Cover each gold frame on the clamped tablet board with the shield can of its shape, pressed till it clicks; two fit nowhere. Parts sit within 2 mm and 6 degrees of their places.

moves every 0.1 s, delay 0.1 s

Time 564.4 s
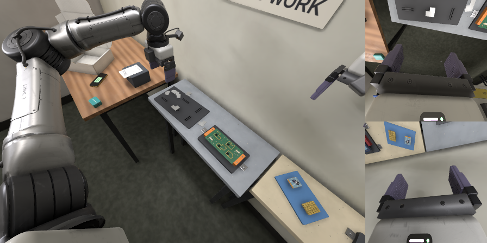C554 R590555304500600500438500578094e577524225 L482577368500600500562500422094e405545345

hold
R500500497 L501501500
R501500492 L504502500500501500500
R504500477 L512507501500504500500
R507500457 L522513502500507500500
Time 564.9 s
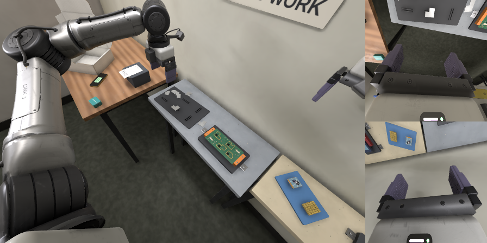C554 R590555302500600500438500578094e578523223 L483578368500600500561500421094e406545345

R510499438 L533520503500511500500
R511499426e532490424 L541525503500513500500e536496510
R511500426e525494425 L540525503500513500500
R509500432e518498433 L535522503500512500500
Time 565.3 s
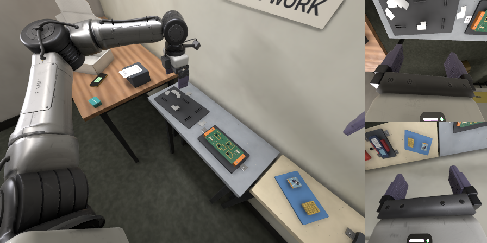C554 R594555276501600501438500578094e590520199 L497586370500600500548500412094e416542348

R506500450 L524514503500508499500
R503500471 L513507502500504499500
R501500488 L504502501
L501500501501501500500
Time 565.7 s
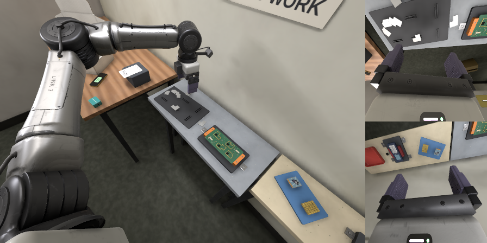C554 R596555258500600501438500578094e596520177 L506592371500600499539499408094e427542350

L501500501
hold
hold
L500500500
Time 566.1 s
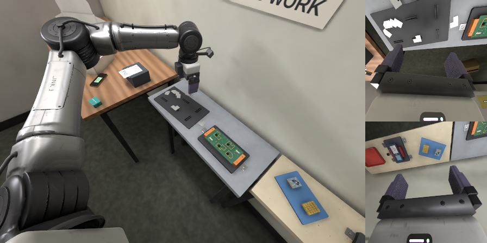C554 R596555258500600500438500578094e596520177 L506592371500600500538500407094e427541350

R500500500
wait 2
L498503502500498500460
L494507505499495501460
L486516513499488502460
L478526522498480503500
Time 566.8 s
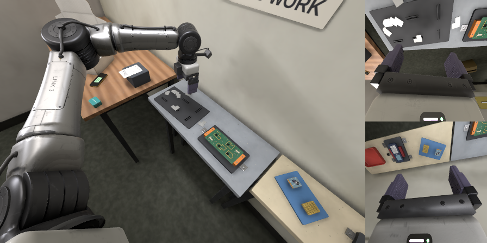C554 R596555258500600500438500578094e596520177 L505594372499600500543500410094e427542350

L470536530497472503460
L465541534497468504460e488524502
L463544535497467504460
L464543535496467503466
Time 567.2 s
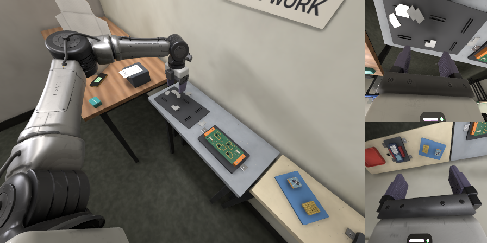C554 R596555258500600500438500578094e596520177 L492609385495600494575500434060e423549351

L468538532497470502500
R500500500 L474531526497476501500
L484520516498485501500
L493510508499492501500
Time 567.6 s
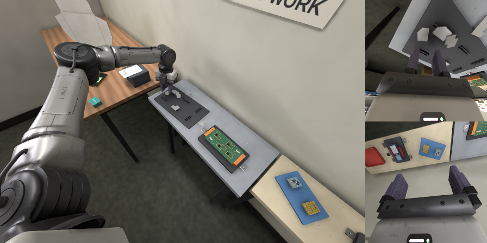C554 R596555258500600500438500578094e596520176 L479625398496599487595500470030e421558352

L498503503e499506500
L499501501500499500500e498505500
hold
L500500500
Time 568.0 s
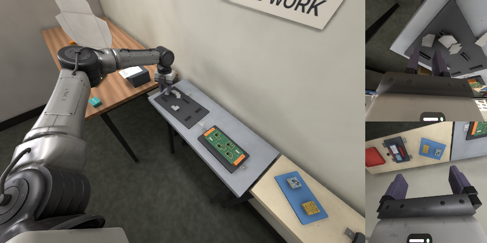C554 R596555258500600500438500578094e596520177 L478626399496599486596500473030e421560352

hold
hold
L500500500
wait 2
L500503501
L500506500
L501511500
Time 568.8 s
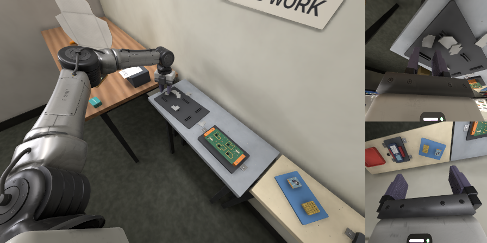C554 R596555258500600500438500578094e596520176 L478627399496599486596500473030e421560352

L501515500
L500513500
L500508500501500500490
L500504500
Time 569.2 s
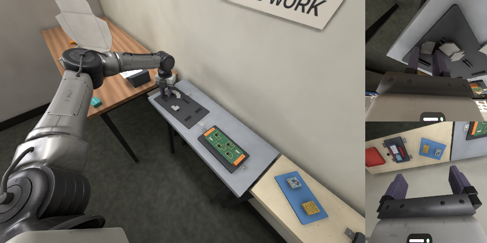C554 R596555258500600500438500578094e596520176 L478632399496599486596500473030e423562352

L500502500
L500501500
hold
L500500500500500500495
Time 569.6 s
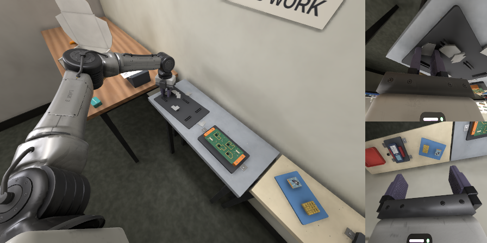C554 R596555258500600500438500578094e596520176 L478633399496599487596500473023e423562352

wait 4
L500495500
L500489499
L503480496500503500500
L508474489499508500500
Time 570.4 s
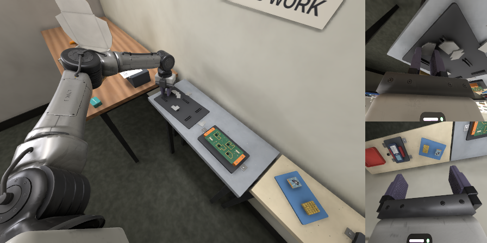C554 R596555258500600500438500578094e596520176 L479628398496599487596500472023e421561352

L518479477500517500500e499490499
L526489466500525500500e504490500
L533496456500531500500
L536499452499534500500
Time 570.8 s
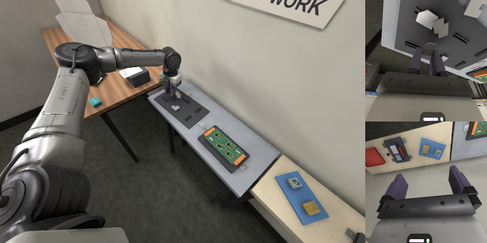C554 R596555258500600500438500578094e596520176 L489622385492599489581500442023e423557352

L538500450499536500500
L539500450499536500500e525493503
L539500450500536500500e531493503
L538500450500536500500e534493502
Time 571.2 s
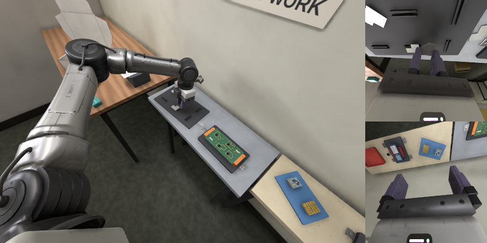C554 R596555258500600500438500578094e596520177 L503622366488599494547500412023e429556353

L538501450500536500500e537495501
L539500449499536500500e542494499
L539500450499536500500e545496497
L540500450500536500500e548494494
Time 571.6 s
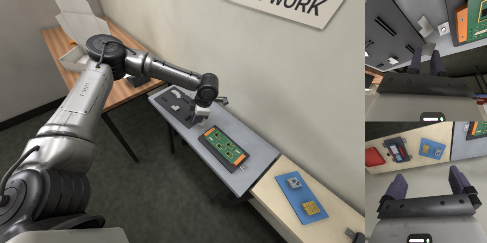C554 R596555258500600500438500578094e596520177 L519622345486599501496500400023e445553353

L539500450500536500500
L539500451500535500500
L537500453499534500500
L534500456499532500500e543497485
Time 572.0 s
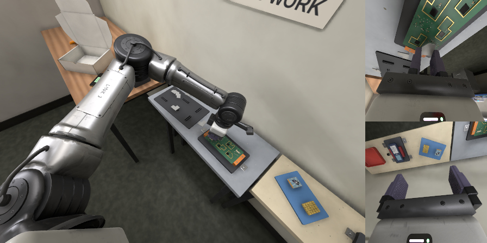C554 R596555258500600500438500578094e596520177 L535622324488599508446500416023e466551350

L526501466500524500500
L517503478500516499500
L508506489500508499500
L503507497
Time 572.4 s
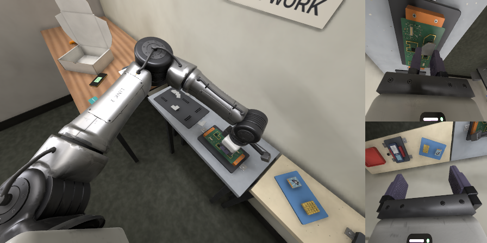C554 R596555258500600500438500578094e596520177 L545623312491599511422500437023e481551344

L500506500500500500500
hold
L500501500
hold
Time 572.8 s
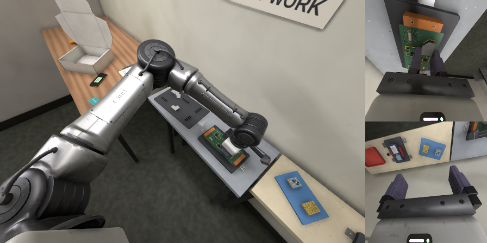C554 R596555258500600500438500578094e596520176 L545625311491599511422500437023e482553344

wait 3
L500503500500500500490
L501506500
L501507499501500500500
L500506499
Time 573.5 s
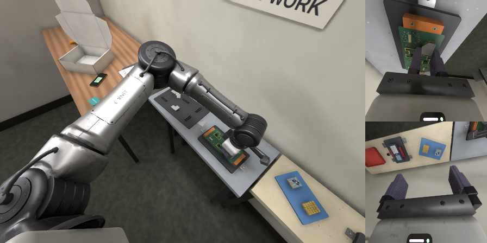C554 R596555258500600500438500578094e596520176 L546626311491599511422500437023e482553344

L498508499
L497510499500500501500
L495515498500500502500
L495519498
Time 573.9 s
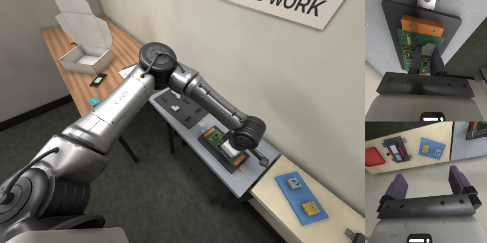C554 R596555258500600500438500578094e596520176 L545628311492599512422501438023e483554344

L494519498
L494519498500500503500
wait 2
L497510499500500501510
L499503500500500500504
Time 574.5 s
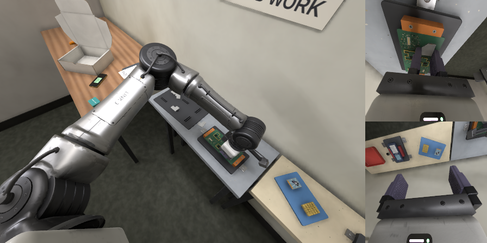C554 R596555258500600500438500578094e596520176 L545628311492599512422501438023e482555343

L500501500
hold
hold
hold
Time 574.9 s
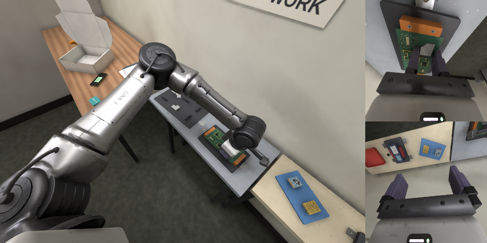C554 R596555257500600500438500578094e596520177 L546627311492599512422501438027e483554344

hold
hold
hold
L500496500e499494500
L499490501500500501522
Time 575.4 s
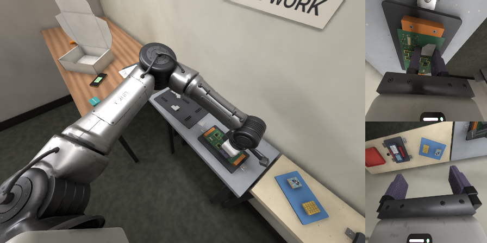C554 R596555258500600500438500578094e596520177 L546628311492599512422501438027e483555344

L497488506501499501500
L492492514501497501500
L484495529503495503500
L476498543504493504500
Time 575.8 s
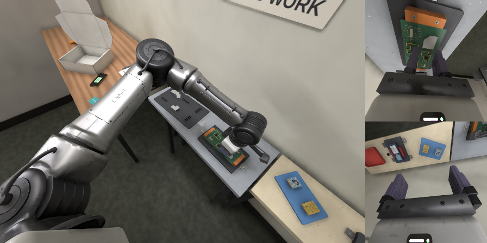C554 R596555257500600500438500578094e596520177 L543624315490599513423501436042e478552346

L471500553505491505500e469496511
L468500557505490506500e468496510
L468499556505490506500e471497508
L470500552505490506500
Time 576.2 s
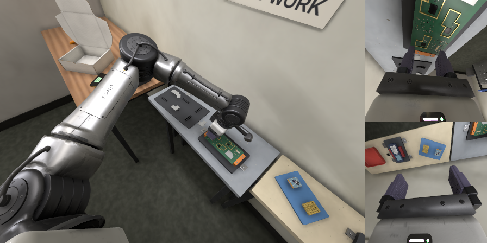C554 R596555258500600500438500578094e596520176 L533623334482597517431500428049e468550349

L477501541504492505500
L485503528503495503500
L493507514502498502500
L498509505
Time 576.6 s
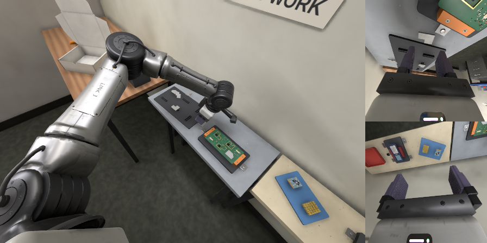C554 R596555258500600500438500578094e596520176 L523624352473594520440500420049e459551351

L500507500
L500503500
hold
L500501500
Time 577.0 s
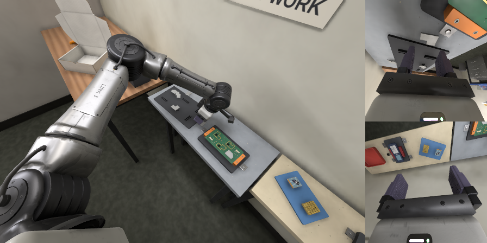C554 R596555258500600500438500578094e596520177 L522626353472594520440500420049e459552352

hold
hold
hold
L500503500
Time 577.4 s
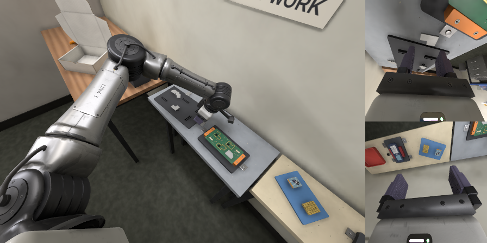C554 R596555258500600500438500578094e596520177 L522626353472594520440500420049e460552352

L499506500
L499511499
L499514499
L500512500
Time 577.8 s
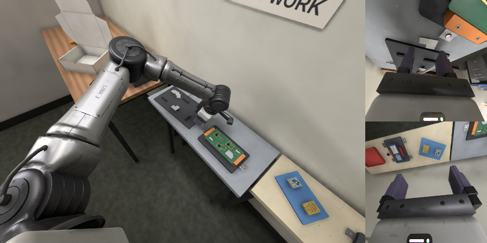C554 R596555258500600500438500578094e596520177 L522630353472594520440500420049e460554352

L500508500500500500484
L501504500
L500502500
hold
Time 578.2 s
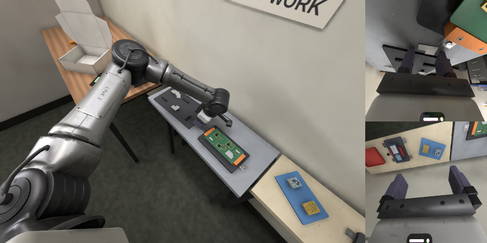C554 R596555258500600500438500578094e596520177 L522633353472594520440500420043e461556352

hold
hold
L500496500e501494499
L501490500500501500495
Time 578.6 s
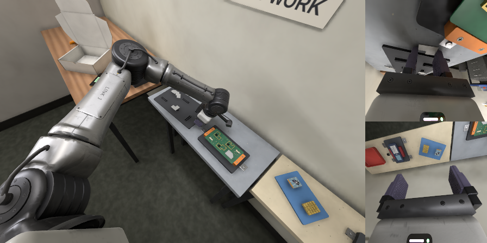C554 R596555258500600500438500578094e596520177 L522633353472594520440500420036e461556352

L502479499500504500500
L503472497500508500500
L507475494500517500500
L510484491500526500500
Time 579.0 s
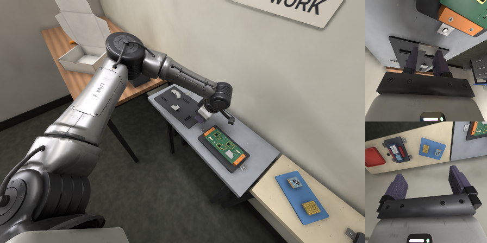C554 R596554258500600500438500578094e596520176 L523623352474594523433500425036e459551351

L513493487500534500500e503491498
L515498485500538500500
L516500485500540500500
L516501484500540500500
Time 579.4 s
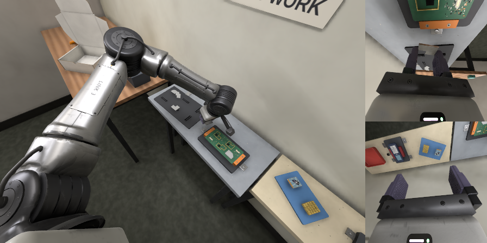C554 R596555258500600500438500578094e596520177 L529621347488594532406500467036e460548351

L516500484500540500500
L516500484499540500500e498496500
L516500484499540500500
L516500483500540500500
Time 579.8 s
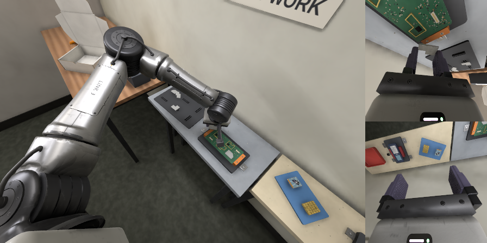C554 R596555258500600500438500578094e596520177 L535621340508594533403500525036e460547351

L515500483500538499500
L513500485500534499500
L510501489500526500500
L507503492500518500500e503499499
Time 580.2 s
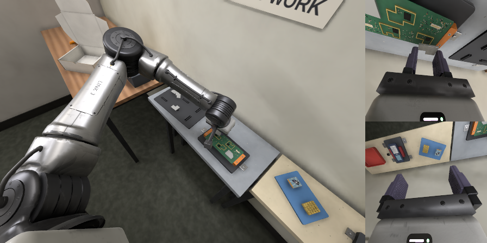C554 R596555258500600500438500578094e596520177 L541621333524594525428500570036e460548351

L503506496500509500500
L501507498500503500500
L500506500
L500503500
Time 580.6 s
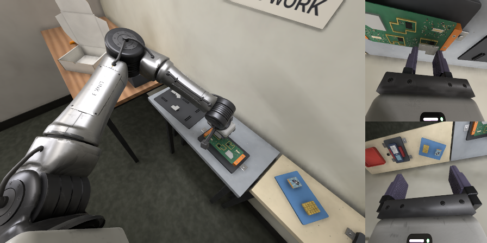C554 R596555258500600500438500578094e596520177 L543624332527594522437500578036e461548351

L500501501500500500500
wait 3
L500500500
hold
hold
L499502500502499497500
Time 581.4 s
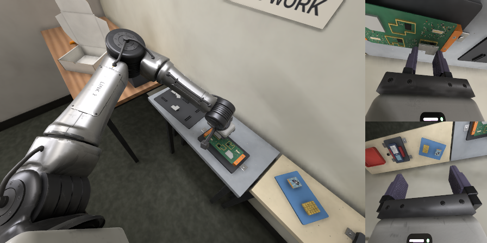C554 R596555258500600500438500578094e596520176 L543624332527594522437500578036e461549351

L499503499503499495500
L499504499502499496500
L500504500501500498500
L500505500
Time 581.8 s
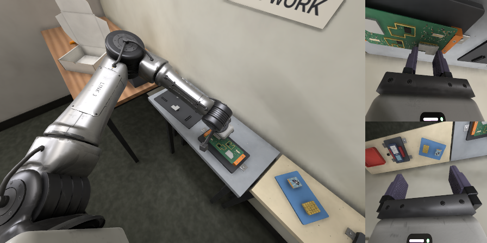C554 R596555258500600500438500578094e596520177 L542625332531592525436501577036e460550351

L500505499500500500510
L500504499500500500503
hold
hold
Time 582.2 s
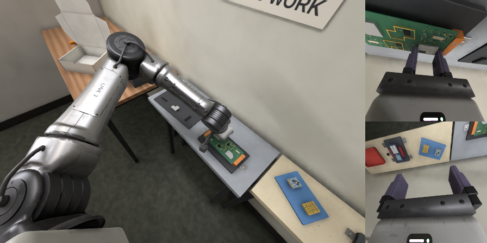C554 R596555258500600500438500578094e596520176 L542626332532592525437501577036e460551351

hold
L500498500
L500495500
L500494500
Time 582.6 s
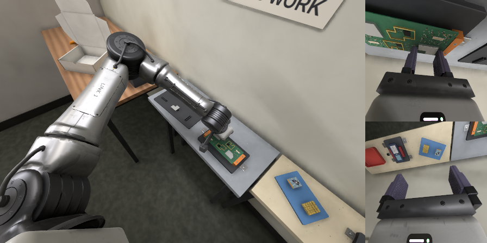C554 R596555258500600500438500578094e596520176 L542626332531592525437501577039e460551351

hold
L500498500
hold
hold
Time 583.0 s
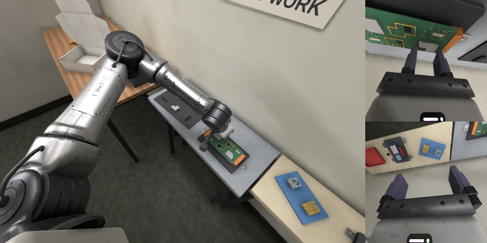C554 R596555258500600500438500578094e596520176 L542625332532592525437501577039e459550351

hold
L500495500500500500508
L499489501500499500500
L497488506499495501500
L494492514499489503500
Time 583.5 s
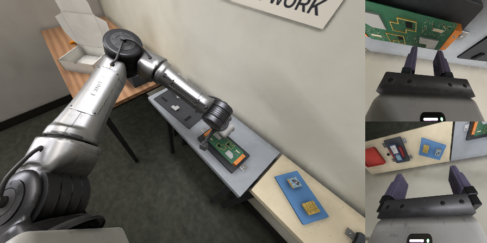C554 R596555258500600500438500578094e596520177 L542621333530592525434501576039e458548351

L488496527497479505500
L482499538496470507500e492497501
L477500547494463508500e492498501
L476500550492460507500e493500501
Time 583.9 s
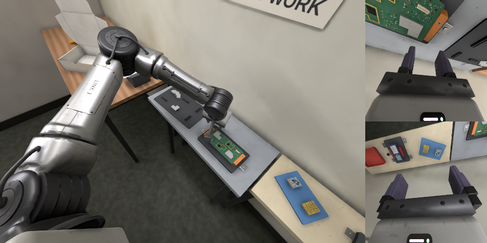C554 R596555258500600500438500578094e596520177 L536620344514595528414498551047e456547351

L476500551491458506500
L476501550491458505500
L477501549490458504500
L478500549489458502500
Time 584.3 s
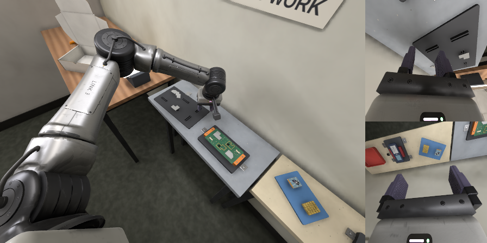C554 R596555258500600500438500578094e596520176 L526620366492598517401493493047e453549352

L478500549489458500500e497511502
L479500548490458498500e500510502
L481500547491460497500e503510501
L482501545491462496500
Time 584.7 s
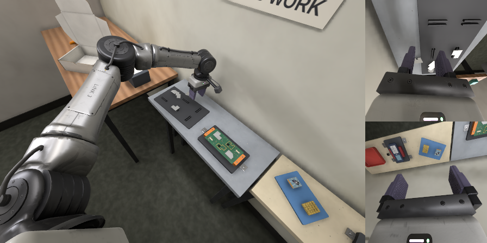C554 R596555258500600500438500578094e596520176 L516621388490599491427487433047e452555353

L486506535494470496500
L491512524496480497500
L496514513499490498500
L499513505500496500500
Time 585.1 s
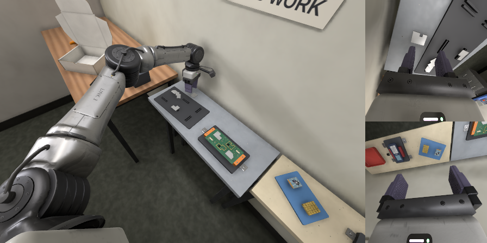C554 R596555258500600500438500578094e596520176 L512624399499598482451484414047e454560353

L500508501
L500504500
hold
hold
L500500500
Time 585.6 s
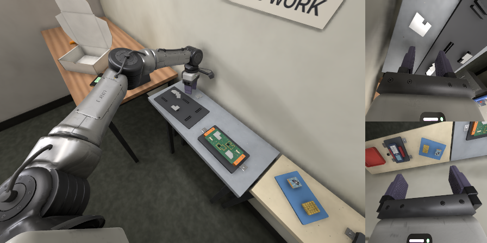C554 R596555258500600500438500578094e596520177 L512627400499598482452484413047e455562353

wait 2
L500494500
L501488500500501500500
L505488499502506499500
L510493497504512499500
L517497495508521499500e507492499
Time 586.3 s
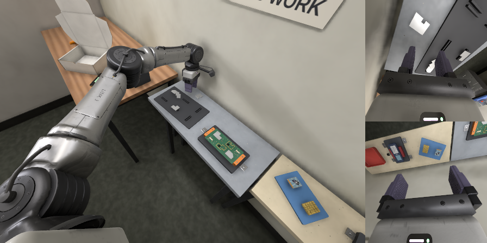C554 R596555258500600500438500578094e596520176 L513623400499599484449485415047e455561353

L523500494510528498500e508493498
L523504494509528497500e506497498
L518509495507522497500e505500499
L510513497504513498500e503503499
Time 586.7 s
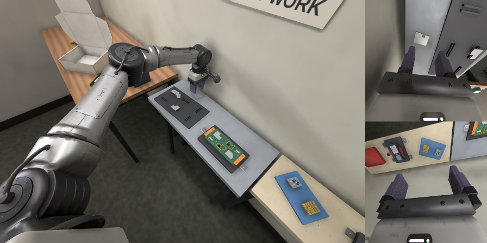C554 R596555258500600500438500578094e596520177 L521623398498600496423496437047e457558353

L504512499502505499500e502505500
L501509500
L500504500
L500501500
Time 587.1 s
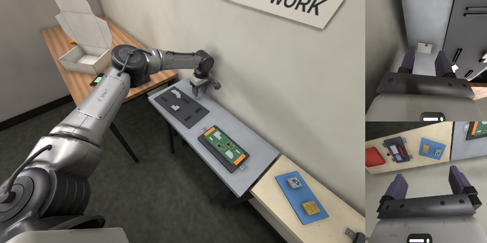C554 R596555258500600500438500578094e596520177 L524628397500600500416500446047e459560352

hold
hold
L500500500
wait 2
L501503501
L501506501
L501511501
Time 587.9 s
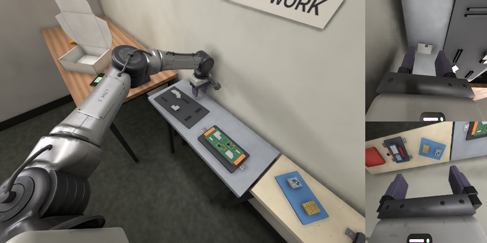C554 R596555258500600500438500578094e596520176 L524629397500600500416500446047e459561352

L501514501
L501513501
L500508501500500500484
L500505500
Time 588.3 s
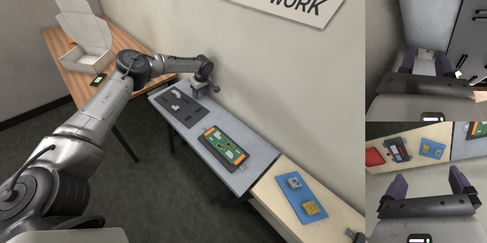C554 R596555258500600500438500578094e596520177 L524633397500600500416500446047e461563352

L500502500
hold
hold
hold
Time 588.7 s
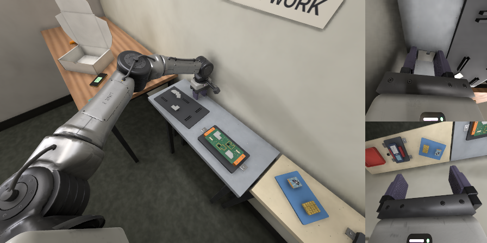C554 R596555258500600500438500578094e596520177 L524634397500600500416500446036e461564352

hold
hold
L500500500500500500495
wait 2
L500496500
L500490499
L502479495500497500500
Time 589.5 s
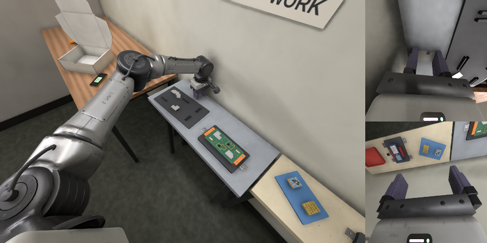C554 R596555258500600500438500578094e596520177 L524633397500600500416500446034e461564352

L504472488500492500500
L509474474500484500500e491478500
L514484460499476500500e493480499
L518493448499469500500e497485499
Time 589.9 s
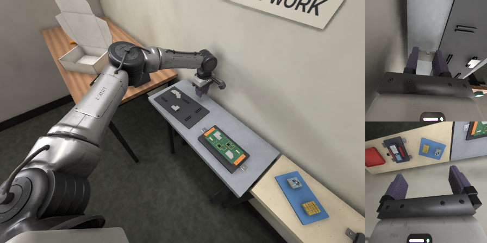C554 R596555258500600500438500578094e596520176 L528623387500600500430500429034e457555352

L519499442499465500500e501487498
L520500439500463500500e507487497
L521500439500463500500e512489496
L521500439500463500500e518487494
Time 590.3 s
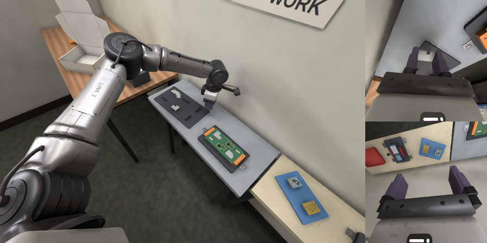C554 R596555258500600500438500578094e596520176 L535622366500600501468501405034e458551352

L521501439499463500500e522489493
L520500440499463500500e525488491
L520500440499463500500e529489489
L519500443500465500500e529490488
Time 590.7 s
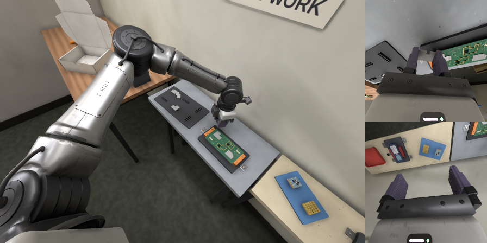C554 R596555258500600500438500578094e596520177 L543622340500600500520500402034e467546349

L518500448500467500500e529491487
L514501460500475500500e524492488
L509503474499483500500
L504506487499491500500
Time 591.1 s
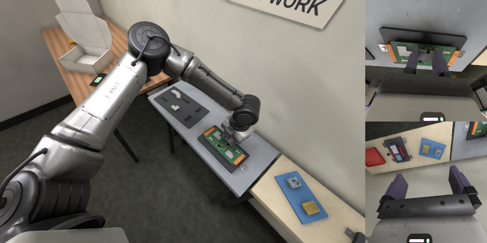C554 R596555258500600500438500578094e596520177 L550623321500600501558501418034e479542343

L501508496
L500506499
L500503500
hold
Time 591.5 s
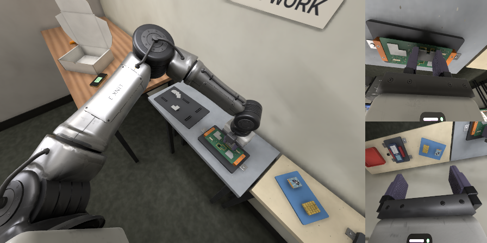C554 R596555258500600500438500578094e596520177 L551625318499600500562500422034e481543342

hold
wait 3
L501503500500500500490
L500507500
L500507500
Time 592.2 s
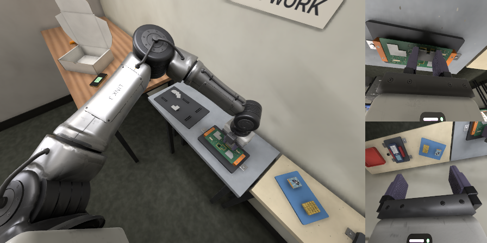C554 R596555258500600500438500578094e596520176 L551626318500600500562500422034e482544342

L500506500
L498508500
L497510499500500501500
L495515498
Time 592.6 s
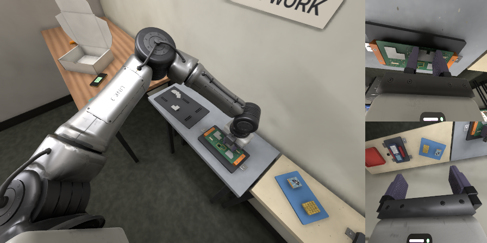C554 R596555258500600500438500578094e596520176 L551628318500600500562500422033e482545342

L494519498500500502500
L493520498
hold
hold
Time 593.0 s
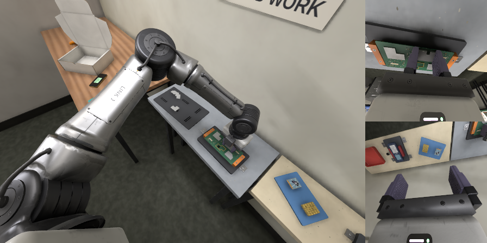C554 R596555258500600500438500578094e595520176 L550629318500600500562500422033e481546342

L497510499499500501510
L499503500500500501504
L500501500e503498498
hold
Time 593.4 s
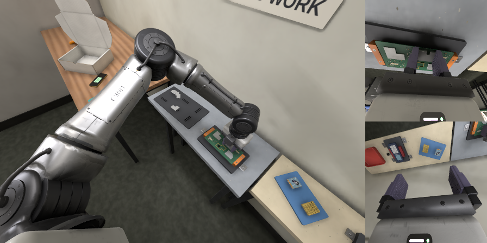C554 R596555257500600500438500578094e596520177 L551628318500600500562501422037e482545343

L501501499499500500500
hold
hold
hold
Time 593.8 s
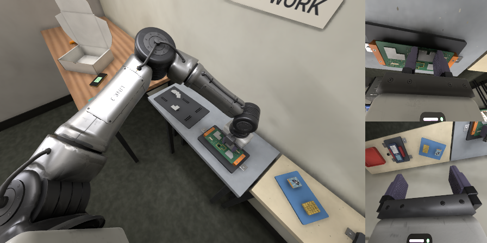C554 R596554258500600500438500578094e596520177 L551628318500600500562500422037e482545342

hold
hold
L500496500
L500491500500500500503
L497483504501499499500
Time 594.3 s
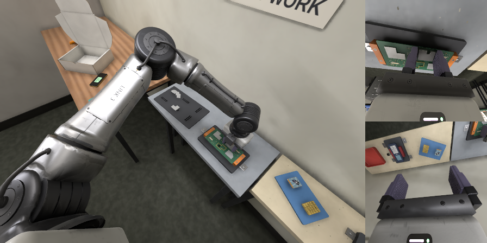C554 R596555258500600500438500578094e596520177 L551627318499600500562500422037e482544342

L493481511502497499500
L485486524504493498500
L477494536506489497500e468501513
L469499545508487497500e459506516
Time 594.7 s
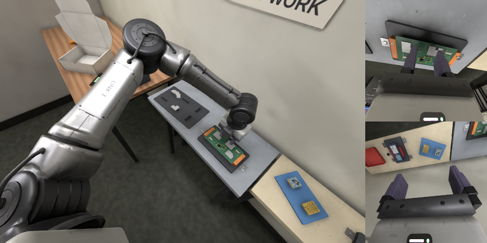C554 R596555258500600500438500578094e596520177 L546621325502600504568502426040e476541344

L465500551509486497500e453513517
L464500554510485497500
L464500554510484497500e456512510
L464499553510484498500e457515508
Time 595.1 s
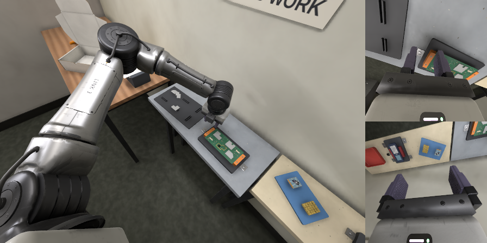C554 R596555258500600500438500578094e596520176 L532621347504598518582507443040e458545351

L464500553510485499500e462512505
L464500554511485499500e466511503
L464500554511485500500e468514502
L463499554511484500500e471510500
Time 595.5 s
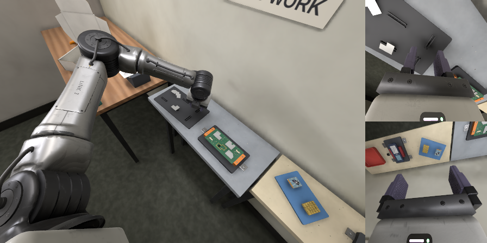C554 R596555258500600500438500578094e596520176 L515621372499594534593513467040e438552353

L463499553511484501500
L464499550510486502500
L468499546509487502500
L476500535507490501500
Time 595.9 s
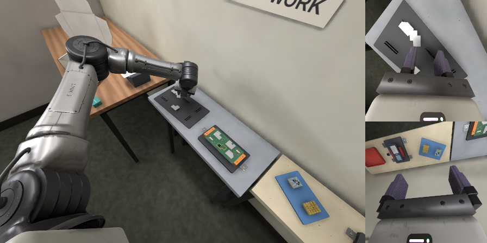C554 R596554258500600500438500578094e596520176 L500620393489588546598518489040e430554353

L484502523505493501500
L492505511
L498507504e500508501
L501506500
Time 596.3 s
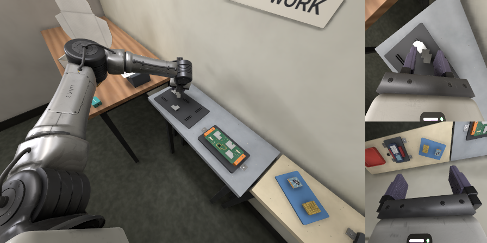C554 R596554258500600500438500578094e596520177 L495621400485586549598519496040e428556353

hold
hold
L500501500
hold
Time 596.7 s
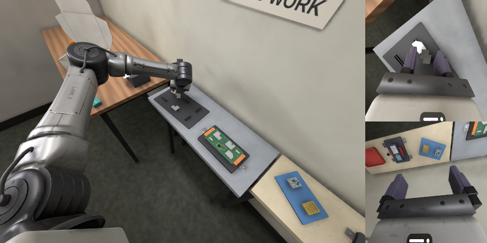C554 R596555258500600500438500578094e596520176 L496623400485586549598519496040e428558353

hold
hold
L500502499501499500500
L500505499502499500500
L500511499502499500500
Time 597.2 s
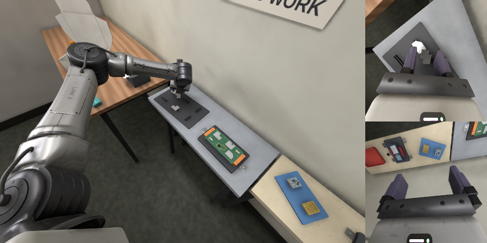C554 R596555258500600500438500578094e596520176 L495624400485586549598519497040e428558353

L500515499502499500500
L500513500
L500508500500500500484
L500504500
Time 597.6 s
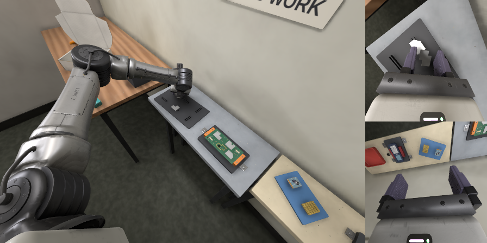C554 R596555258500600500438500578094e596520177 L495629399484584551598519498040e430560353

R500500500
hold
hold
hold
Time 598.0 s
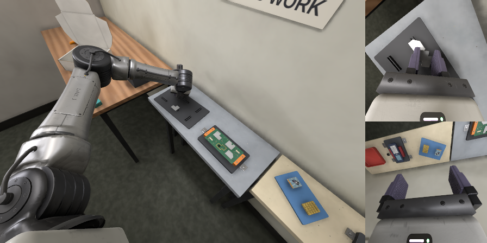C554 R596555257500600500438500578094e596520176 L496630399485585551598519498028e430561353

L500498500500500500495
L500496500
L500495500
L500495500
hold
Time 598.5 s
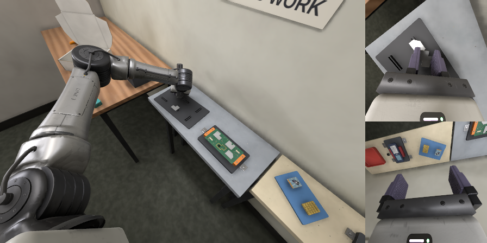C554 R596555257500600500438500578094e596520176 L495629399485585551598519498027e430560353

L500498500
hold
L500499500
hold
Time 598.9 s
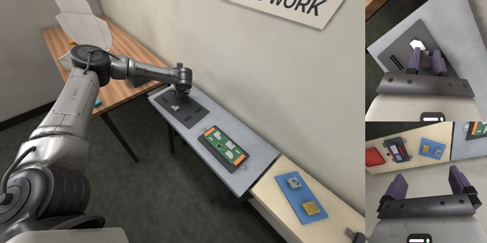C554 R596555257500600500438500578094e596520176 L495627399485585551598519498027e429560353

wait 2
L500495500
L501489500
L503484496500504499500
L506483491500509499500
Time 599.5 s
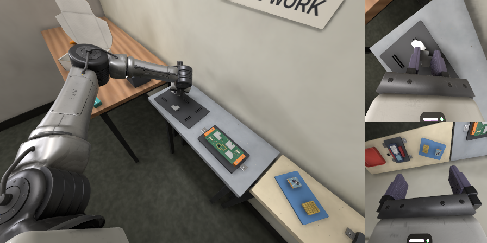C554 R596555257500600500438500578094e596520176 L496624399485585551598519498027e429559353

L513489480499517499500e491493498
L520496469497526499500e491495498
L526500459496534499500e490498498
L529501454496539499500e490499498
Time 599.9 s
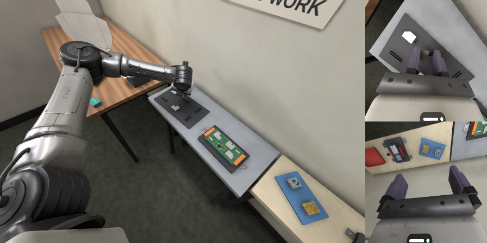C554 R596555257500600500438500578094e596520176 L502620389502586551593517468027e425557352

L530501452495540499500
L530501451495541499500
L530501451495541500500
L529501450495541501500e509497502
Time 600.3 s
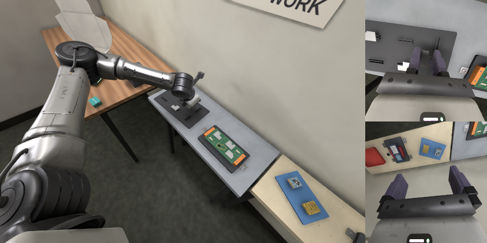C554 R596554257500600500438500578094e596520176 L514620369529589536560513421027e423556352

L529500449495541502500e517493502
L528500450496540502500e520494503
L527501450496540502500e525497503
L526500449496541503500e533493502
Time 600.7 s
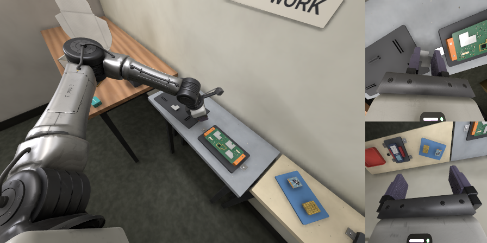C554 R596555258500600500438500578094e596520176 L528621345540591506499507400027e432555353

L525502450497541504500
L525499451498540504500
L523500454499538504500
L521501457499536504500
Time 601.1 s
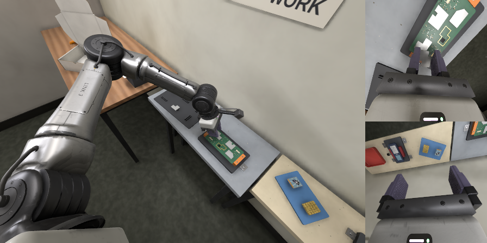C554 R596554257500600500438500578094e596520176 L537620327533593484449503414027e444553353

L516502468499527503500
L510503479500518502500e522500497
L504505490500509500500e512500498
L501507497500503500500
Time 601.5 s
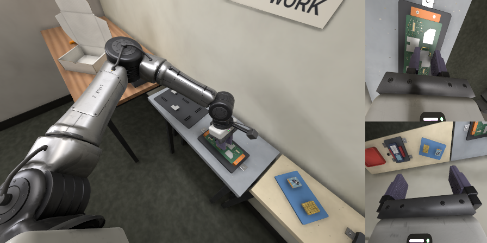C554 R596555257500600500438500578094e596520177 L543622314522594474422500437027e458554352

L500506500
L500503500500500500500
L500501500
hold
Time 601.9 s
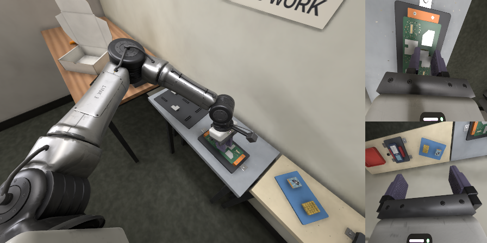C554 R596555257500600500438500578094e596520176 L543624314521594473422500438027e460555352

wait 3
L500504501500500501490
L500507501
L500507500
L499506499
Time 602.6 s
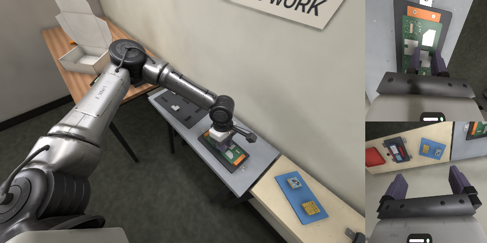C554 R596555257500600500438500578094e596520176 L543626314520594473422499438027e460556352

L498508499
L497510499500500501500
L495514499500500502500
L493519498500500503500
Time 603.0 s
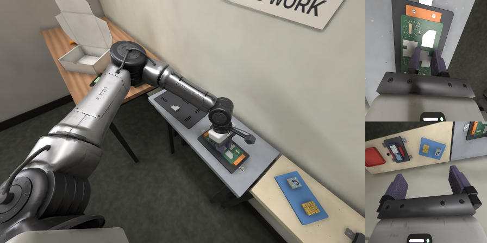C554 R596555258500600500438500578094e596520176 L543627314521594473422500438027e460557352

L493520498
hold
hold
hold
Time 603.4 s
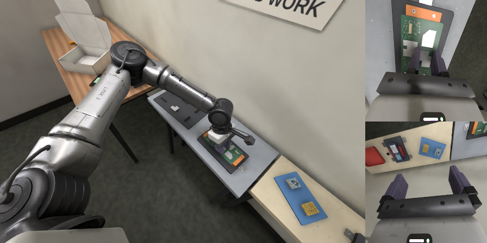C554 R596555258500600500438500578094e595520176 L542627314521594474422500438027e460557352

L497511499499500501510
L499503500499500500504
L500501500
hold
hold
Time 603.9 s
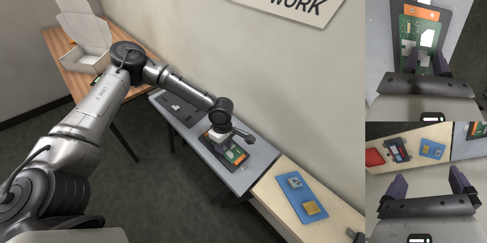C554 R596555257500600500438500578094e596520177 L542627314521594474422500438037e460557352

hold
hold
hold
hold
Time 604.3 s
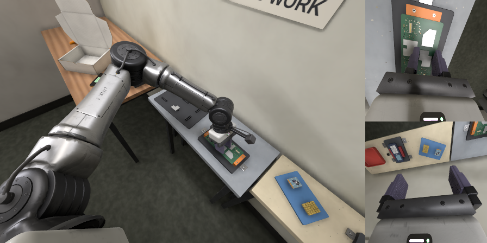C554 R596555257500600500438500578094e596520176 L543627314521594474422500437031e460557352

hold
L501498499e502495499
L500493499500500500539
L500481500501500501500
L498470503502500502500
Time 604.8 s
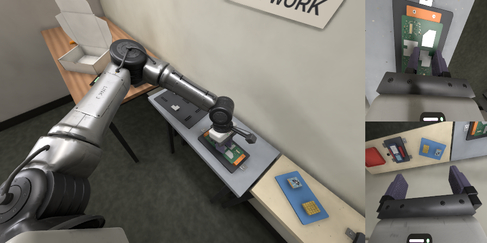C554 R596554257500600500438500578094e596520176 L542625314520594474422499437031e460554352

L493461510506500505500
L487459517511500508500e496469495
L483467521515500511500e497468494
L483478522516500513500e503474493
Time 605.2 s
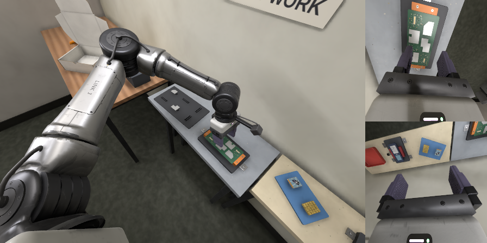C554 R596555257500600500438500578094e596520176 L540611318514597482422500437062e458546351

L487490516512500510500e504485495
L493497509506500505500e503492497
L497500504503500502500e501497499
L498500502
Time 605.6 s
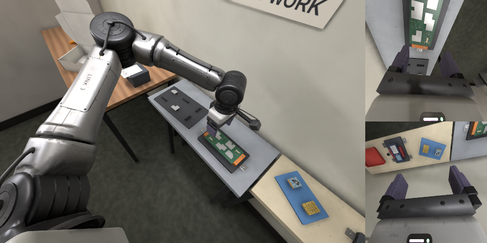C554 R596555257500600500438500578094e596520176 L534605325501600499422500437070e458538349

L499501501501501501500
hold
hold
L500500500
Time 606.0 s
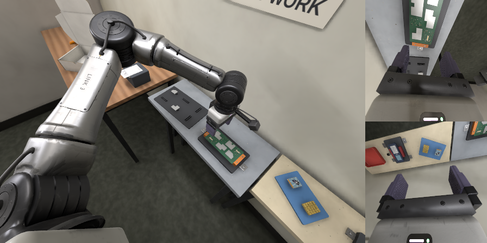C554 R596555257500600500438500578094e596520176 L534605325500600500422500438070e458538349

hold
hold
hold
hold
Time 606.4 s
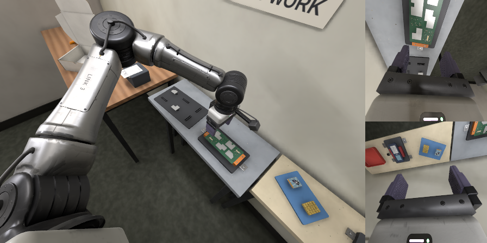C554 R596555257500600500438500578094e596520176 L534605325500600500422500438070e458538349

hold
hold
hold
hold
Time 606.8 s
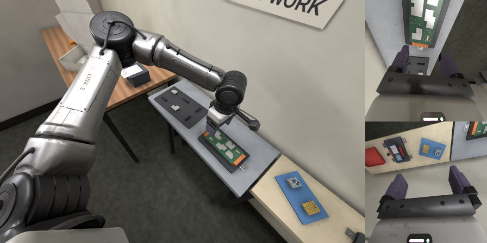C554 R596555257500600500438500578094e596520176 L534605325500600500422500438070e458538349

done
